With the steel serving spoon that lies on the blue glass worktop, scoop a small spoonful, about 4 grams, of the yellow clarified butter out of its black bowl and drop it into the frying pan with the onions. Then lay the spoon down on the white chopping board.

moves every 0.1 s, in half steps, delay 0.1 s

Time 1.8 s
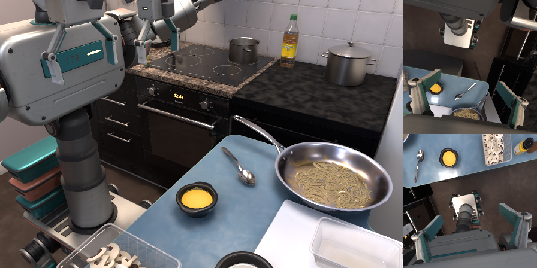C531 R434565427500600500447500415144e389524360 L467577493500600500553500585144e510534562

hold
R500506500 L500506500
R500518500e500516500 L500518500e505522497
R502538498e502534498 L502538498e510544494
R503558497e505554495 L502558498e515564489
R505574497502500502500e512566490 L504574499502500502500e519576488
R505574497e515568487 L502574498e520576486
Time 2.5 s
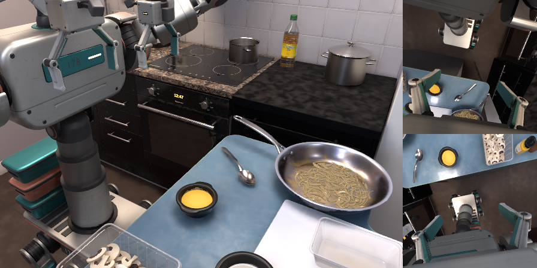C531 R434570427500600500447500415144e389528360 L467582493500600500553500585144e511539561

R502566498e517566489 L502566498e520570486
R502562500e517564489 L500560498e520568484
R500560500e521564488 L500560500e523568480
R498554502e521560488 L500554500e523564480
R498540502e518550492 L498540502e519554480
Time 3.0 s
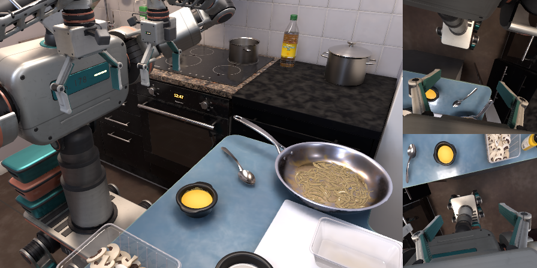C531 R435583427499600501447500415144e392541358 L468595493499600500553500585144e515553559

R495520503498500498500e511530498 L498522502498500498500e512532484
L495508503
hold
L498500502
hold
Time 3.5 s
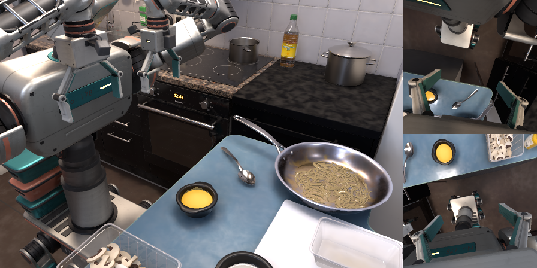C531 R434588427500600500447500415144e394547357 L467599493500600499553500585144e518560556

hold
hold
L506502499500492500460
L513504497500484500460
L528506492498468502460
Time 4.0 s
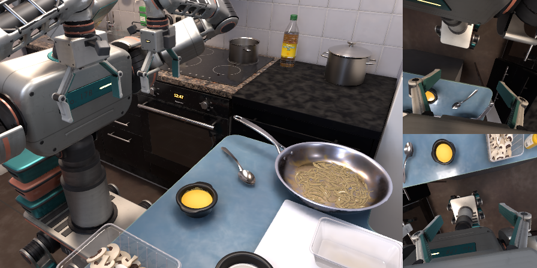C531 R434588427500600500447500415144e394547357 L467599493500600499552500585144e518560556

L542510487496452501460
L560512480492430500460
L573518477490414500460
L584522473487402501460
L590528473483396502462
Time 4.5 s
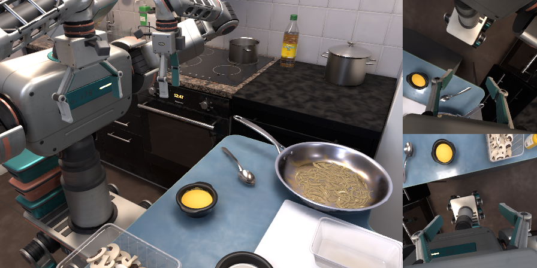C531 R434588427500600500447500415144e394547357 L475601491500600496521503598081e519563560

L592534471481392504500
L592540473478392505500
L592544471476392507500
L592550471473392510500
L592554471471392512500
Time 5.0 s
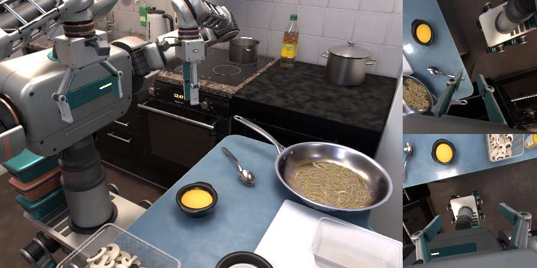C531 R434588427500600500447500415144e394547357 L492608485503599485453514587043e521573568

L590558473468394515500
L583562475466396517500
L575566478465398521500
L566570480462400524500
L557570482461404526500
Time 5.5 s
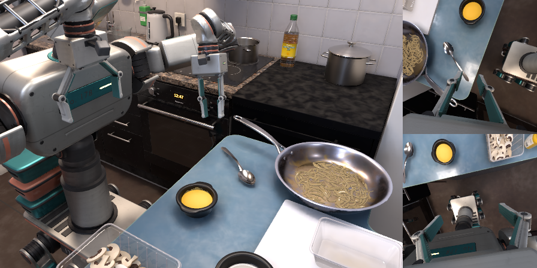C531 R434588427500600500447500415144e394547357 L509619480509595469407519533043e521587577

L546566486464414525500
L535558489467426521500
L524544491474444517500
L518530494481460512500
L511518496
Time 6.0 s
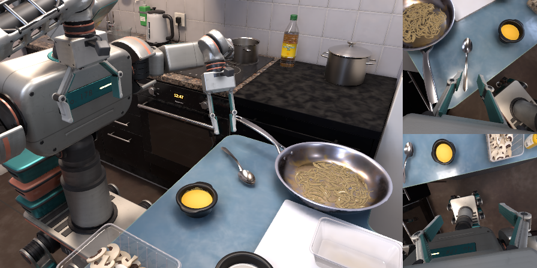C531 R434588427500600500447500415144e394547357 L518631477515588455403505476043e518601586

hold
L502504498498496502500
hold
hold
hold
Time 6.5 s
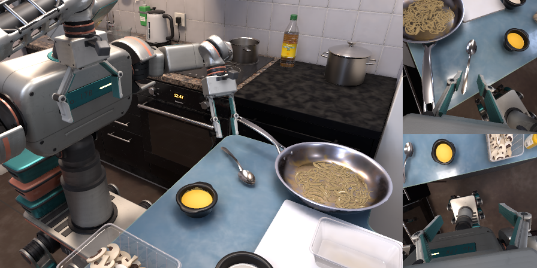C531 R434588427500600500447500415144e394547357 L519633477517586452406500466043e517603588

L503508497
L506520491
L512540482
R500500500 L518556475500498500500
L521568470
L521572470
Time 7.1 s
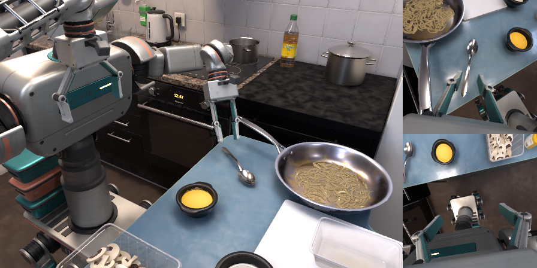C531 R434588427500600500447500415144e394547357 L521637475517586452406500466043e518605586

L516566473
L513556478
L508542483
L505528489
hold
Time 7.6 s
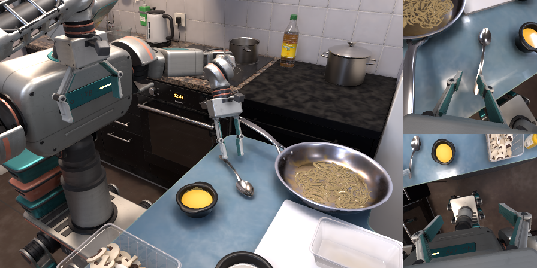C531 R434588427500600500447500415144e394547357 L524649470517586452406500465043e519611583

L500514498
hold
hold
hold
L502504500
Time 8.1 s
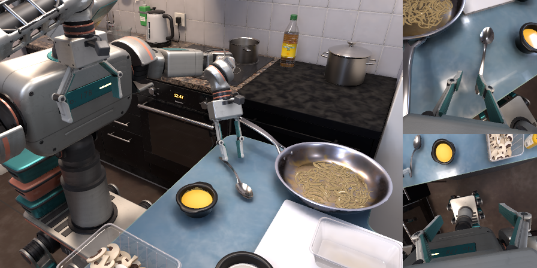C531 R434588427500600500447500415144e394547357 L524650469517586451406499466043e519612583

L500494500
L499478494
L493464484
L487460464500502498500
L479468446
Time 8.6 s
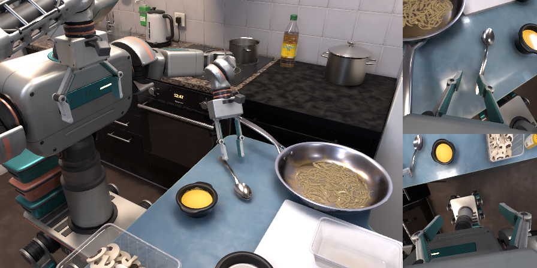C531 R434588427500600500447500415144e394547357 L524648468517586452406499465043e520611581

L477484438500504500500
L476494440
L483498457
hold
hold
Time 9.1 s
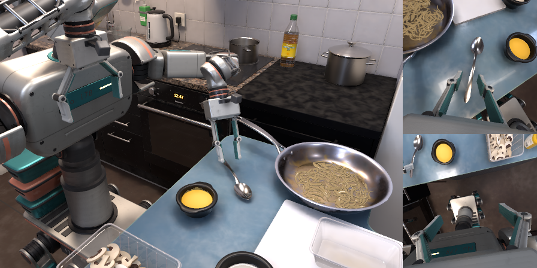C531 R434588427500600500447500415144e394547357 L520644458516586452406500467043e524610570

hold
hold
L501506496
L502514492500502500500
L503528486
L506538483500504500500
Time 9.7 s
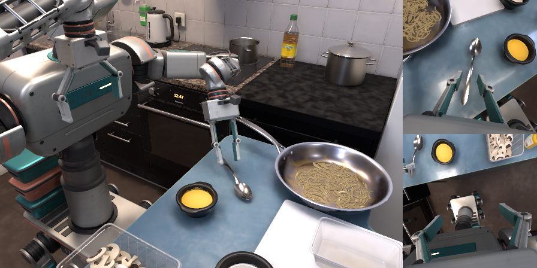C531 R434588427500600500447500415144e394547357 L520644456516586452405500467043e524610568

L506538483
L505534487
hold
hold
L500504498
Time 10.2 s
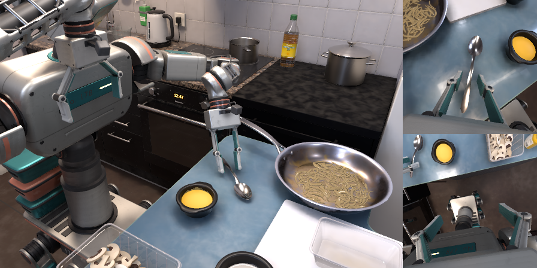C531 R434588427500600500447500415144e394547357 L521651454515586451405500469043e524613566

hold
hold
L500500500500500500460
L500500500500500500460
L500500500500500500460
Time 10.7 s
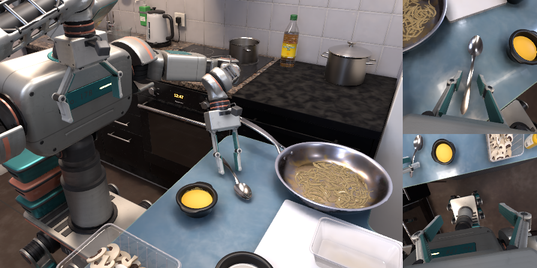C531 R434588427500600500447500415144e394547357 L521651453516586451405500469043e524614566

hold
L500500500500500500475
hold
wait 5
Le499516496
Le496530491
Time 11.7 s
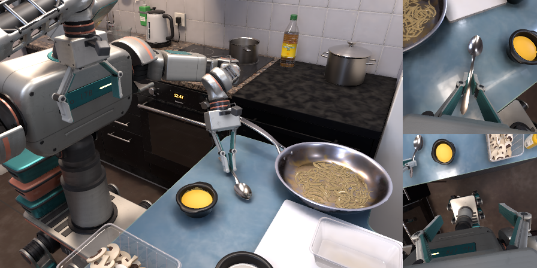C531 R434588427500600500447500415144e394547357 L521651453516586451405500469009e524614566

L500498498
L500492500
L500484500
L500468500502502500500
L498450500504506501500
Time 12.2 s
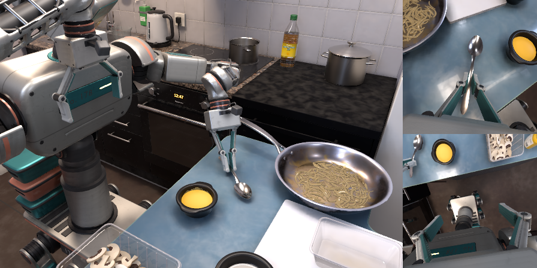C531 R434588427500600500447500415144e394547357 L521651453516586451405500469009e524617565

L498426502510512502500
L496408501518518504500
L490394498528526504500
L485390493538532504500
L478392487549536503500
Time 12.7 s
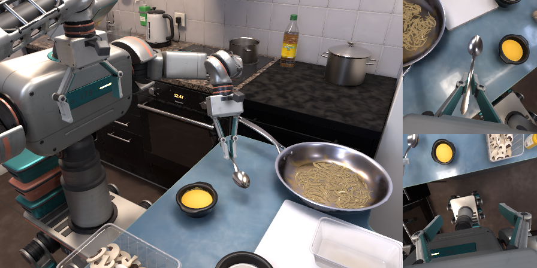C531 R434588427500600500447500415144e394547357 L520637453510590457403500477009e526607560

L474398478555538502500
L468408468560538499500
L464418459562538497500
L461428453562538495500
L459436446562536495500
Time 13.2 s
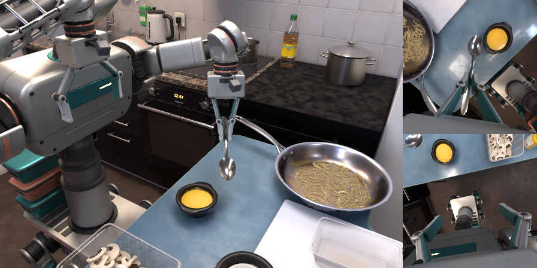C531 R434588427500600500447500415144e394547357 L516619449502599490400502502009e525579536

L458450441561534493500
L458464440555532492500
L461478444547528490500
L465490453539524490500e397464381
L473498465528518492500e423486411
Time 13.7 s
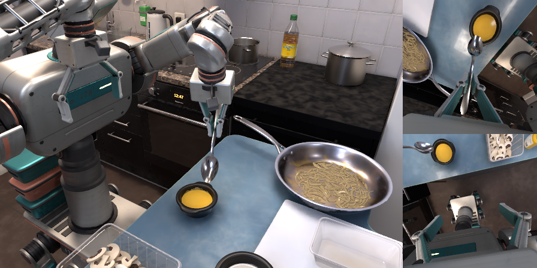C531 R434588427500600500447500415144e395547357 L508610438507596529403500525009e504555504

L481502475518512494500e450498440
L489502485e475504464
L495500493504504499500
hold
hold
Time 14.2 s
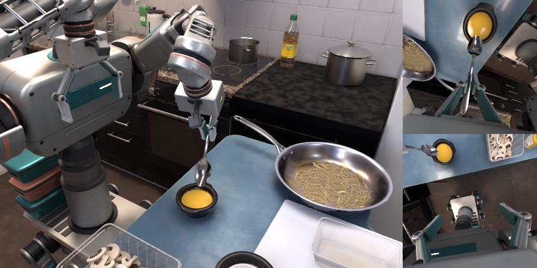C531 R434588427500600500447500415144e394547357 L504610434514590540406500533009e494554492

hold
hold
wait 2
Le509512498
L500502500
L498508498
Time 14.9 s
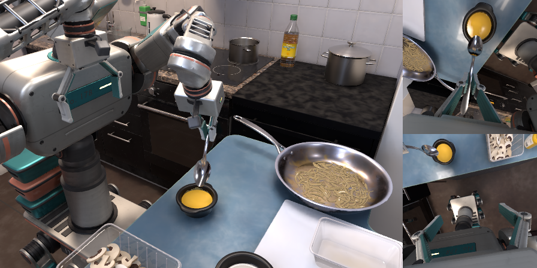C531 R434588427500600500447500415144e394547357 L504610433514590540406500534009e494554491

L498516498502500500500
L495528495504498499500
L493540492
L495546493502498500500
L499544496495500503500
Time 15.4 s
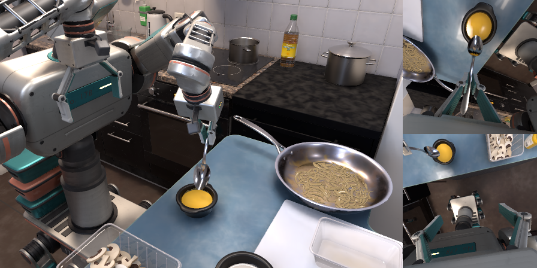C531 R434588427500600500447500415144e394547357 L503613433514590542406499533009e495558490

L502538502487500505500
L503536507480500508500e558534544
L504534511476498509500e564534555
L504534511473498510500e564538561
L504532511473498510500
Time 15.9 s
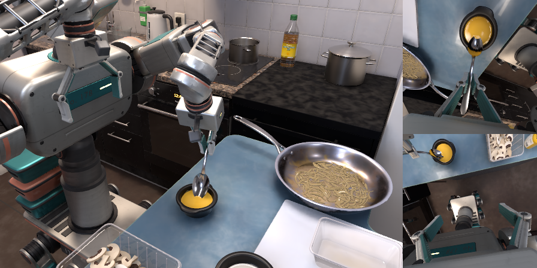C531 R434588427500600500447500415144e394547357 L503621433511593535406499533009e503564494

L502532511471500512500
L502534509471500512500
L503534507469500512500
L503534507469500512500
L501532506469500512500
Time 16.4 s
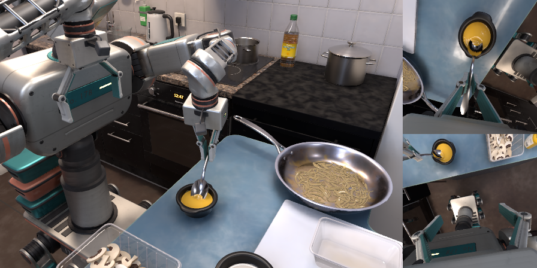C531 R434588427500600500447500415144e394547357 L504628435504599517406499533009e515574506

L501532506468500514500
L503534505468500514500
L503530507466498513500
L504526509464498513500
L503518513464500513500
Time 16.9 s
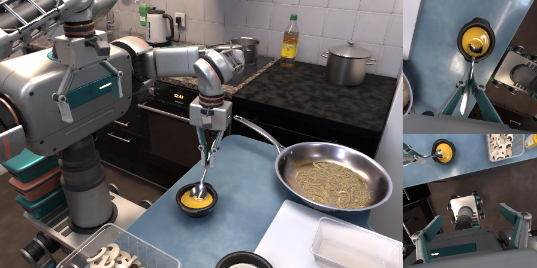C531 R434588427500600500447500415144e394547357 L504634436496600496406498533009e523589519

L507512516464500515500
L506500520464500515500
L507490522466500513500e509570580
L508482520471500510500
L506480518478500507500
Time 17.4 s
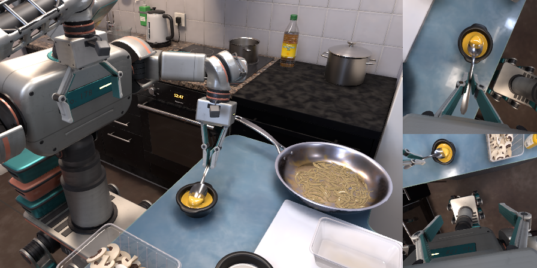C531 R434588427500600500447500415144e394547357 L505636439488595472406498533009e527603535

L506486511487500505500
hold
hold
hold
L500498500
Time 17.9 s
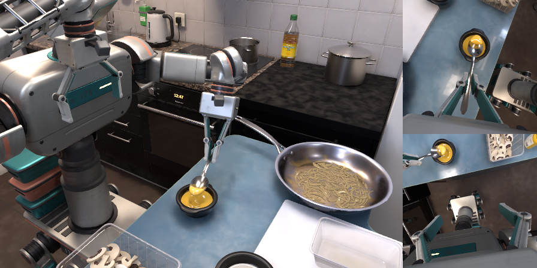C531 R434588427500600500447500415144e394547357 L506633441485592463406498534009e527608541

hold
hold
hold
hold
hold
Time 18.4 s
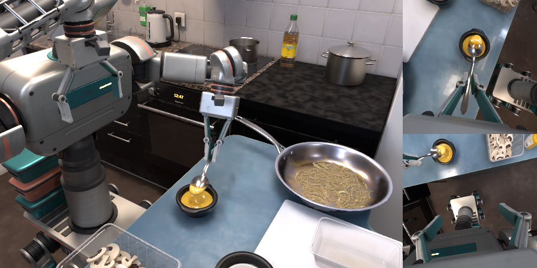C531 R434588427500600500447500415144e394547357 L506633441485592463406498534009e527608541

L507492504
L517484508500502498500
L534468514501504496500
L553456522501508494500
L577442531504510491500
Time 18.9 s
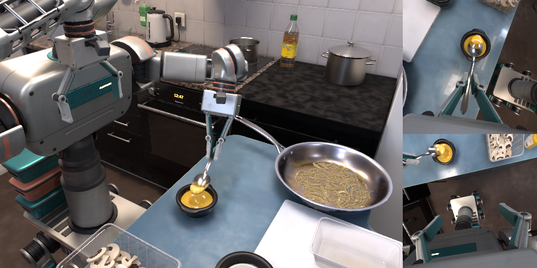C531 R434588427500600500447500415144e394547357 L508631442485592463406499534009e527606542

L600432540507512487500
L616430550512512482500
L627434557515514479500
L634440560516514473500
L640444564519514471500
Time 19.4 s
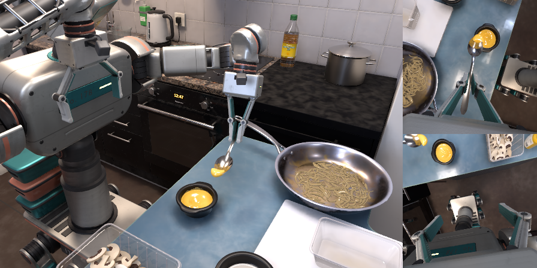C531 R434588427500600500447500415144e394547357 L526620450490595469409504542009e527593546

L642448564519512469500
L640450564521512470500
L638452563521512468500
L634454560521512468500
L624458558522512466500e486450489
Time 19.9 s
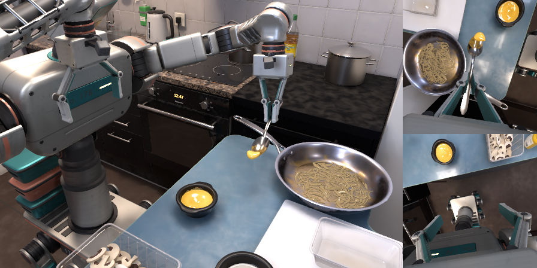C531 R434588427500600500447500415144e394547357 L553610461506598481415515551009e525577548

L611462553523508462500
L587472542526504459500
L564480533529500453500
L536492520530496447500
L514502509531492441500
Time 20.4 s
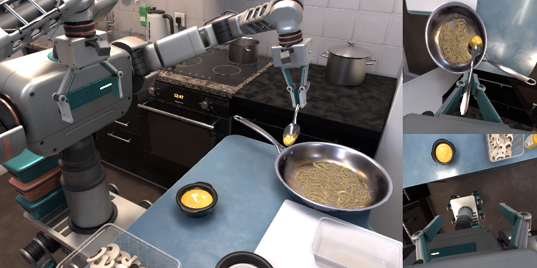C531 R434588427500600500447500415144e394547357 L573603471529596496423526558009e522568547

L498516502532488439500e487468485
L489524495532486437500e482460469
L483532492532486439500e476450452
L481538492529486441500e469444436
L485540493526488446500e466446423
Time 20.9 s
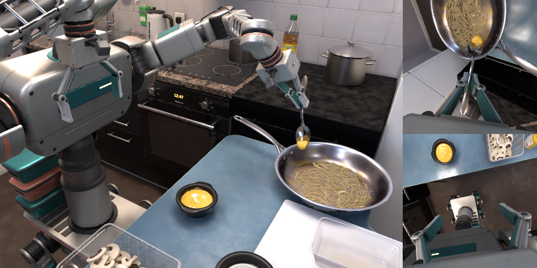C531 R434588427500600500447500415144e394547357 L574606472563576518432542560009e519562543

L487536495522490454500e468456423
L488530497518492465500e474472431
L492524498514494474500
hold
hold
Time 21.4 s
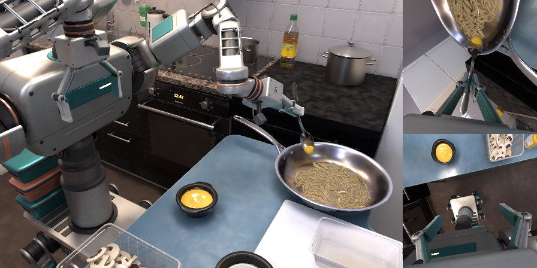C531 R434588427500600500447500415144e394547357 L571613471580550532442552563009e514554530

hold
hold
hold
L500502498
hold
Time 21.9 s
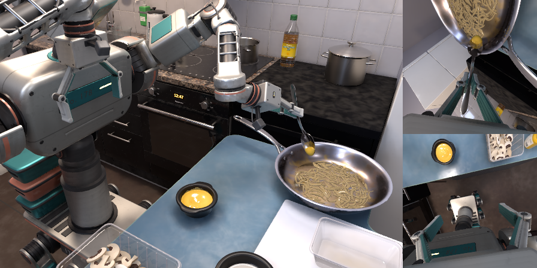C531 R434588427500600500447500415144e394547357 L571613471581547534443553563009e513554528

hold
hold
hold
hold
hold
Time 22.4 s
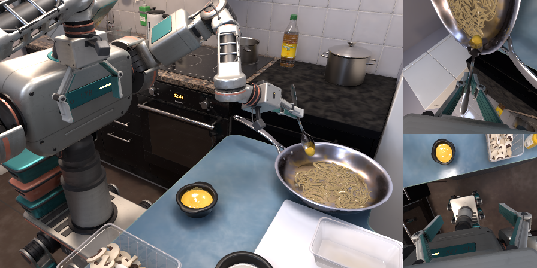C531 R434588427500600500447500415144e394547357 L571614471581547534443552563009e513554528

hold
hold
hold
L500552500500498500500e504516480
L500598502500496498500e512536466
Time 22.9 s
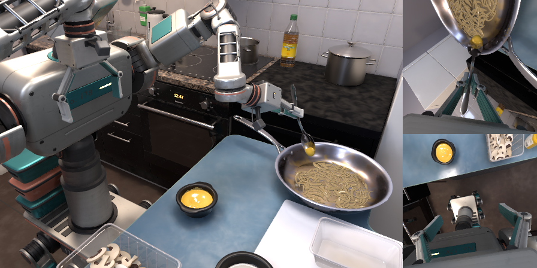C531 R434588427500600500447500415144e394547357 L571614471581547534443552563009e513554528

L500602502
L500558500
L500470500
L498420502
L502458498
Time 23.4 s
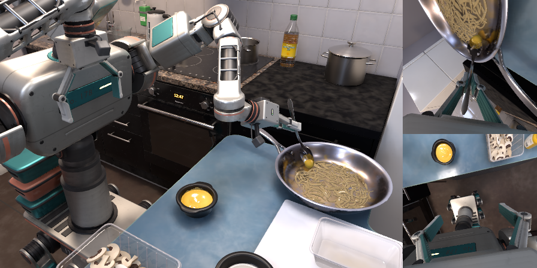C531 R434588427500600500447500415144e394547357 L571625471581546536443553562009e515558523

L500534500500498502500
L498572500
L502550500
L500468498e494486509
L498418502e483460523
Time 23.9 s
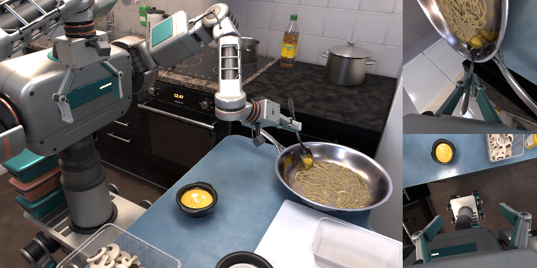C531 R435588427500600500447500415144e394547357 L572626471581546536442553562009e514558523

L500458500e493480515
L500532500e510520494
L498572500
L500552498
L500470498
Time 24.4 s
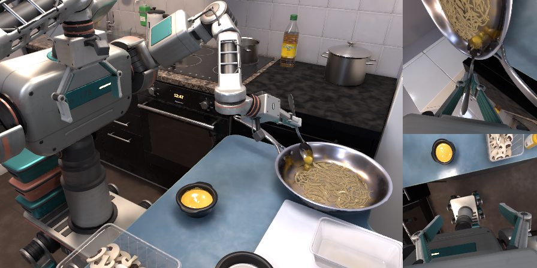C531 R434588427500600500447500415144e394547357 L571624471580547536441552562009e514558523

L498410502
L502400500
hold
L500470500
hold
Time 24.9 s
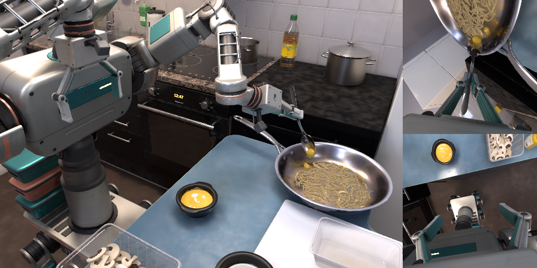C531 R434588427500600500447500415144e394547357 L571614471580548536441552562009e512552525

hold
hold
hold
hold
hold
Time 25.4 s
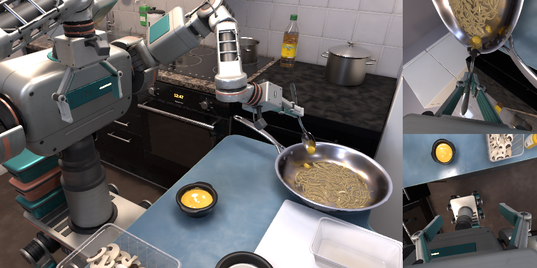C531 R434588427500600500447500415144e394547357 L571613471581547536442552562009e511551525

hold
hold
hold
hold
hold
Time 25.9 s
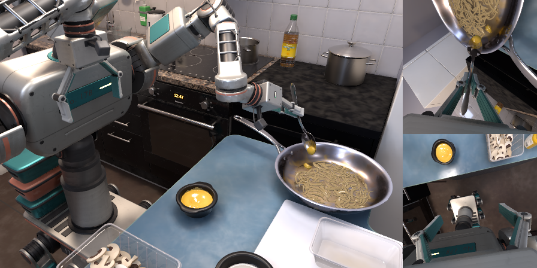C531 R434588427500600500447500415144e394547357 L571613471581547536442552562009e511551525

hold
hold
hold
hold
L504560509500500502500
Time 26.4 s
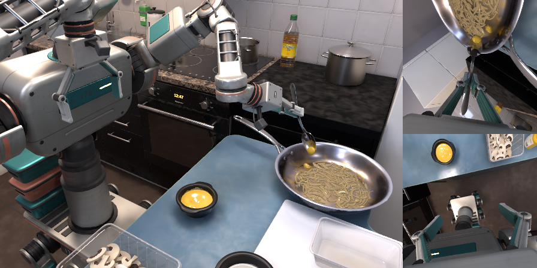C531 R434588427500600500447500415144e394547357 L571613471581547536442552562009e511551525

L507610516499500504500e535560500
L507616516e537566498
L506566511499500504500
L503458505
L500396502
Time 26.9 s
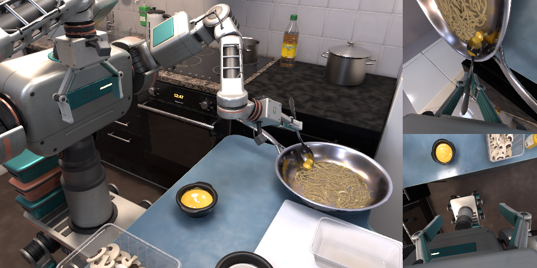C531 R434588427500600500447500415144e394547357 L573626472581547536442553561009e515559525

L502446500
L500542500
L498594502
L502568500
L500460498e492484507
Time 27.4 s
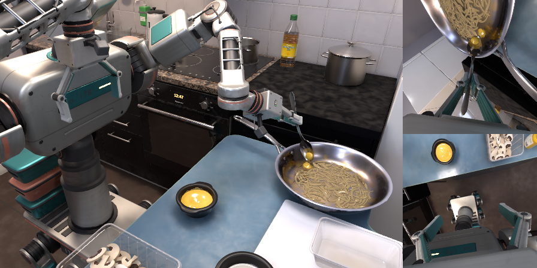C531 R434588427500600500447500415144e394547357 L572624473579549536440551561009e515557526

L496396501
L500446500
L500542500
L500594502
L502570500
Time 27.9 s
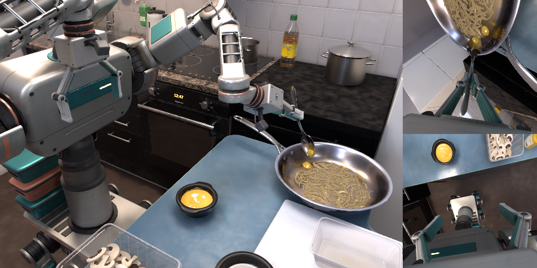C531 R434588427500600500447500415144e394547357 L572618473579550536440551561009e514555527

L500476500
L496412501e480458516
L500402500
L500430500
hold
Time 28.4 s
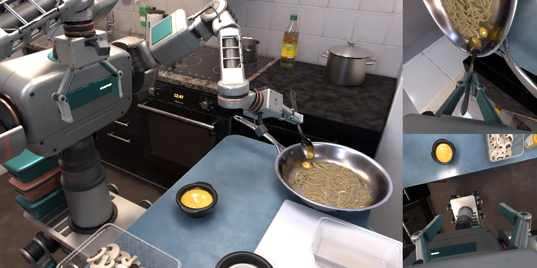C531 R434588427500600500447500415144e394547357 L572617473579549536440551562009e513554527

hold
hold
hold
hold
hold
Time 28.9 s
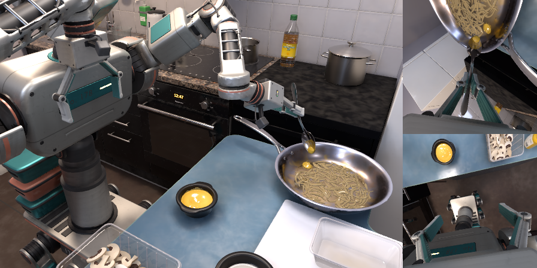C531 R434588427500600500447500415144e394547357 L572614473579549536440551561009e512552528

hold
hold
hold
hold
hold
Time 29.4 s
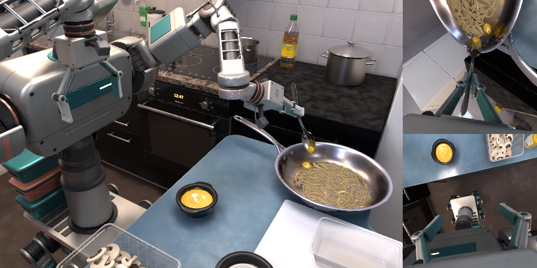C531 R434588427500600500447500415144e394547357 L572614473579549536440551562009e512552528

hold
hold
hold
L502558500502498500500
L503610503502496500500
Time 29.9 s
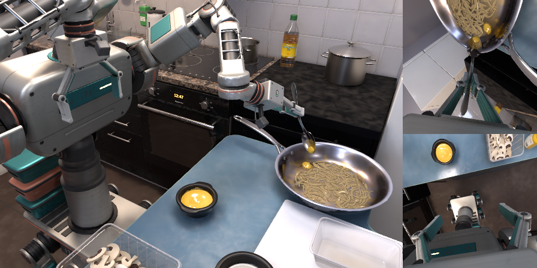C531 R434588427500600500447500415144e394547357 L572614473579549536440551562009e512552528

L503614503
L504564501
L500448500500498500500e489476512
L498382502
L502438500
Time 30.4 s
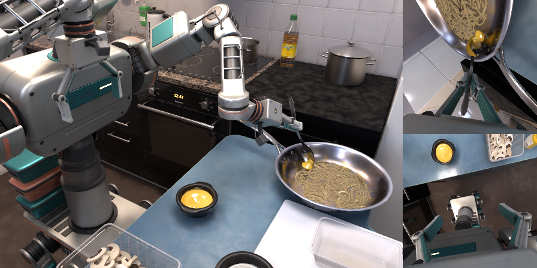C531 R434588427500600500447500415144e394547357 L573626473579548538440552561009e515559524

L500546502
L498606502
L502580500
L502458498e492480510
L496382501e472442525
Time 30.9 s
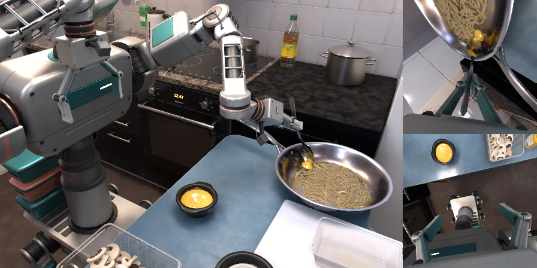C531 R435588427500600500447500415144e395547357 L573626473579548538439552560009e515559524

L500438500e487470513
L500550502e515530495
L498608502e529560482
L502580500e520544484
L500480498
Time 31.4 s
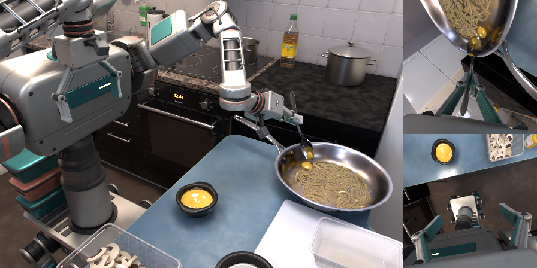C531 R434588427500600500447500415144e394547357 L573624473578549539438550561008e515558525

L496412501
L502402500
L500428500
hold
hold
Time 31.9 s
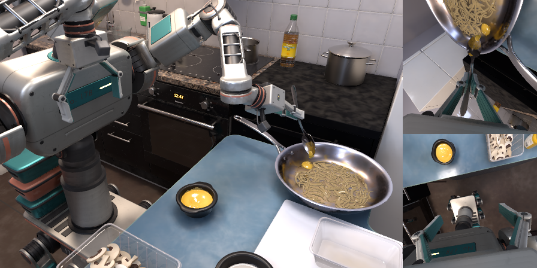C531 R434588427500600500447500415144e394547357 L573615473578550538438550561008e512553527

hold
hold
hold
hold
hold
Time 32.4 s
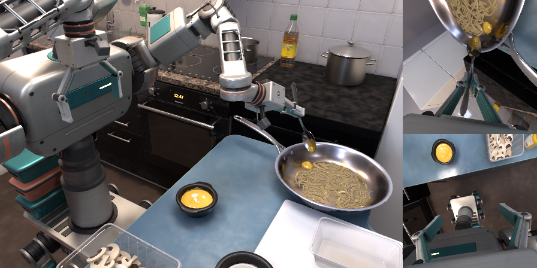C531 R434588427500600500447500415144e394547357 L573614473578549538439551561008e512552526

hold
hold
hold
L502494498497502505500
L505488495493502513500
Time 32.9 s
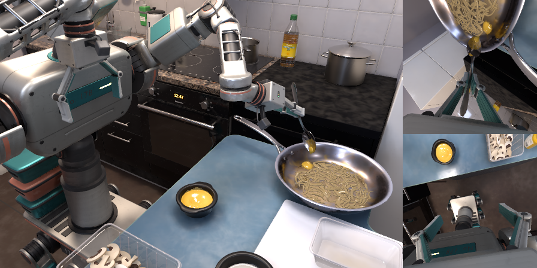C531 R434588427500600500447500415144e394547357 L573614473578549538439551561008e512552526

L512478490487502524500
L516472485482504537500
L519470478475504548500
L519472469470504553500
L508482453466502552500
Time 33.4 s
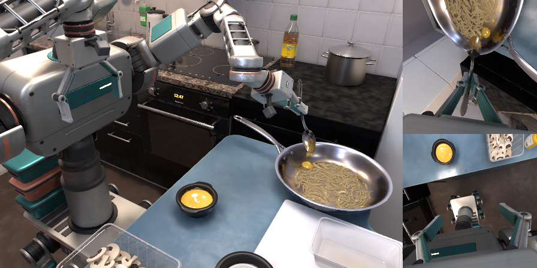C531 R434588427500600500447500415144e394547357 L575610471569564533431544558008e513553531

L497494438463502547500
L479510420463498539500
L465522406462496533500
L455532398463492529500
L450536393463490527500
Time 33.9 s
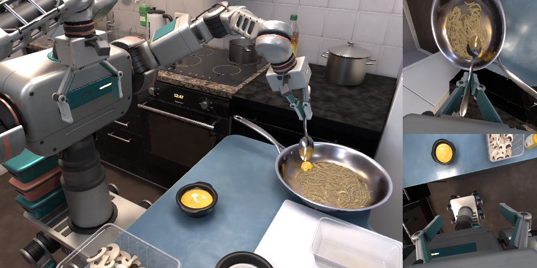C531 R434588427500600500447500415144e394547357 L574609459545588515419534549008e516558529

L446540390463490527500
L445542388463490527500
L443546385461490526500e515562460
L442546383461490526500
L440548380461490526500
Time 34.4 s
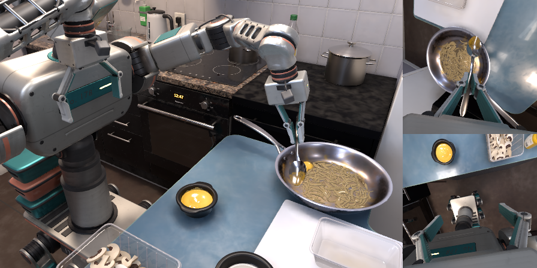C531 R434588427500600500447500415144e394547357 L564617438529596495411528535008e518567520

L440548380463490527500
L443550379464492525500
L451550381466494523500
L465550382469496520500
L478550385472498514500
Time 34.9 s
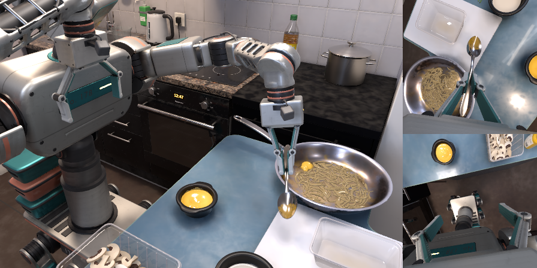C531 R434588427500600500447500415144e394547357 L553626415513596474405519524008e519579511

L492550390477500511500
L500552398479502510500
L506554415481504510500
L508558434483504511500
L507558459485504511500
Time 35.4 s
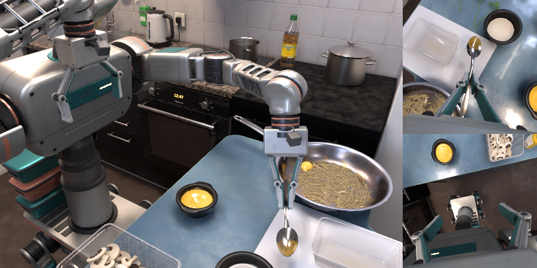C531 R434588427500600500447500415144e394547357 L550636395504592460403513522008e513589497

L507556477487502513500
L504550491489502512500
L503542497492502510500
L502530498
L500520500
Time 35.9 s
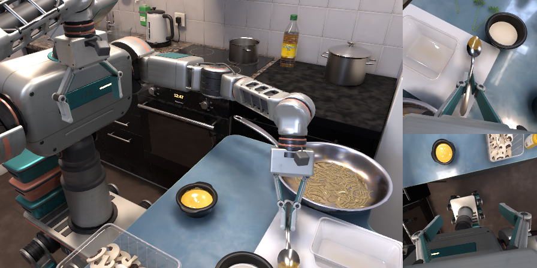C531 R434588427500600500447500415144e394547357 L551646389495588453403507523008e511597492

L500510500498500502500
hold
hold
L500502500502500500500
hold
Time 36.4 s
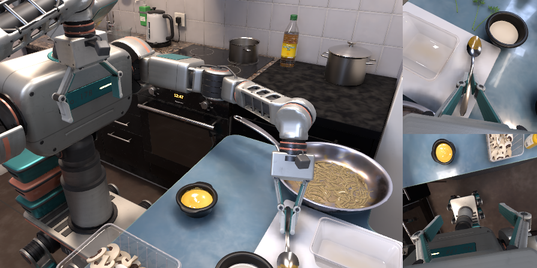C531 R434588427500600500447500415144e394547357 L551649389494587450403506523008e512599494

hold
hold
L500502500502500500526
hold
hold
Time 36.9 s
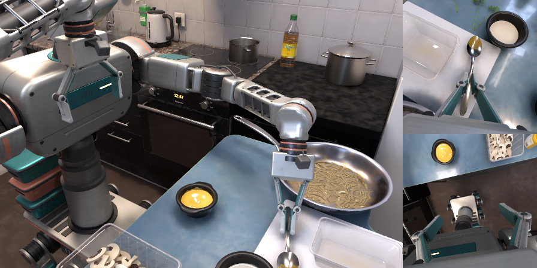C531 R434588427500600500447500415144e394547357 L551649389494587451403506523011e511599493

hold
hold
hold
L500500500
L500494502
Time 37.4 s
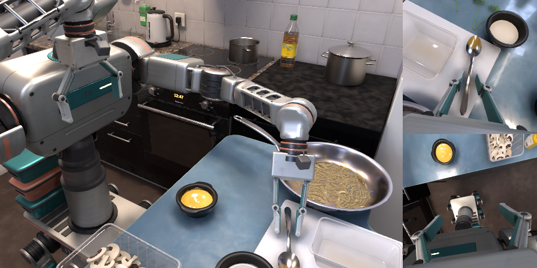C531 R434588427500600500447500415144e394547357 L551649389493587452403505523034e511599492

L499486504
L500468510
L497450516
L488430528
L477416538
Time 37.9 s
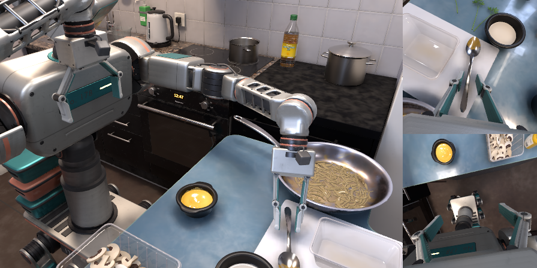C531 R434588427500600500447500415144e394547357 L551645391494587452403506523035e512597494

L468404552
L458396562e540462587
L453402565
L454410560
L465430548
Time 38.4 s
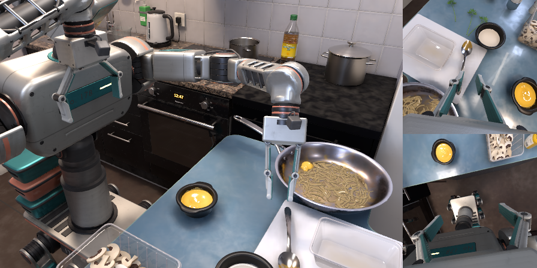C531 R434588427500600500447500415144e394547357 L545627400494587451403506522035e519590508

L474448535
L483472521
L492486510
hold
hold
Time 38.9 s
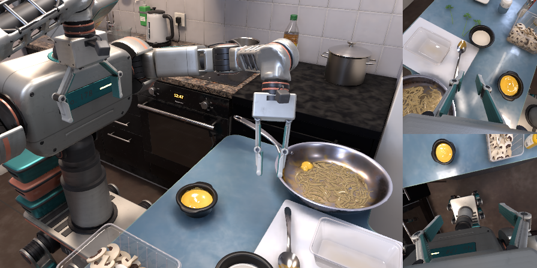C531 R434588427500600500447500415144e394547357 L540618407494587451403506523035e522586516

hold
hold
hold
hold
hold
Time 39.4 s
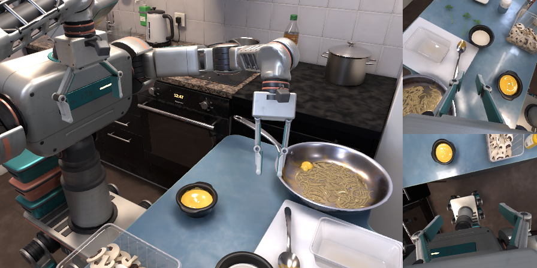C531 R434588427500600500447500415144e395547357 L540617407493587452403505523035e522585516

hold
hold
hold
hold
hold
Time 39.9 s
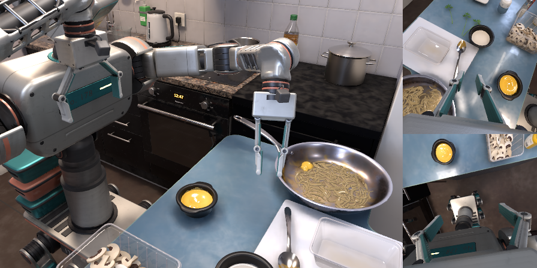C531 R434588427500600500447500415144e395547357 L540618407493587452403505523035e522585516

hold
hold
hold
hold
hold
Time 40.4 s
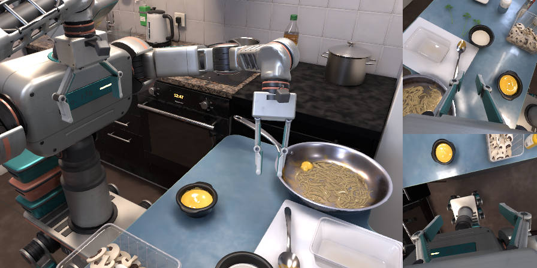C531 R434588427500600500447500415144e395547357 L540618407493587452403505523035e522585516

done
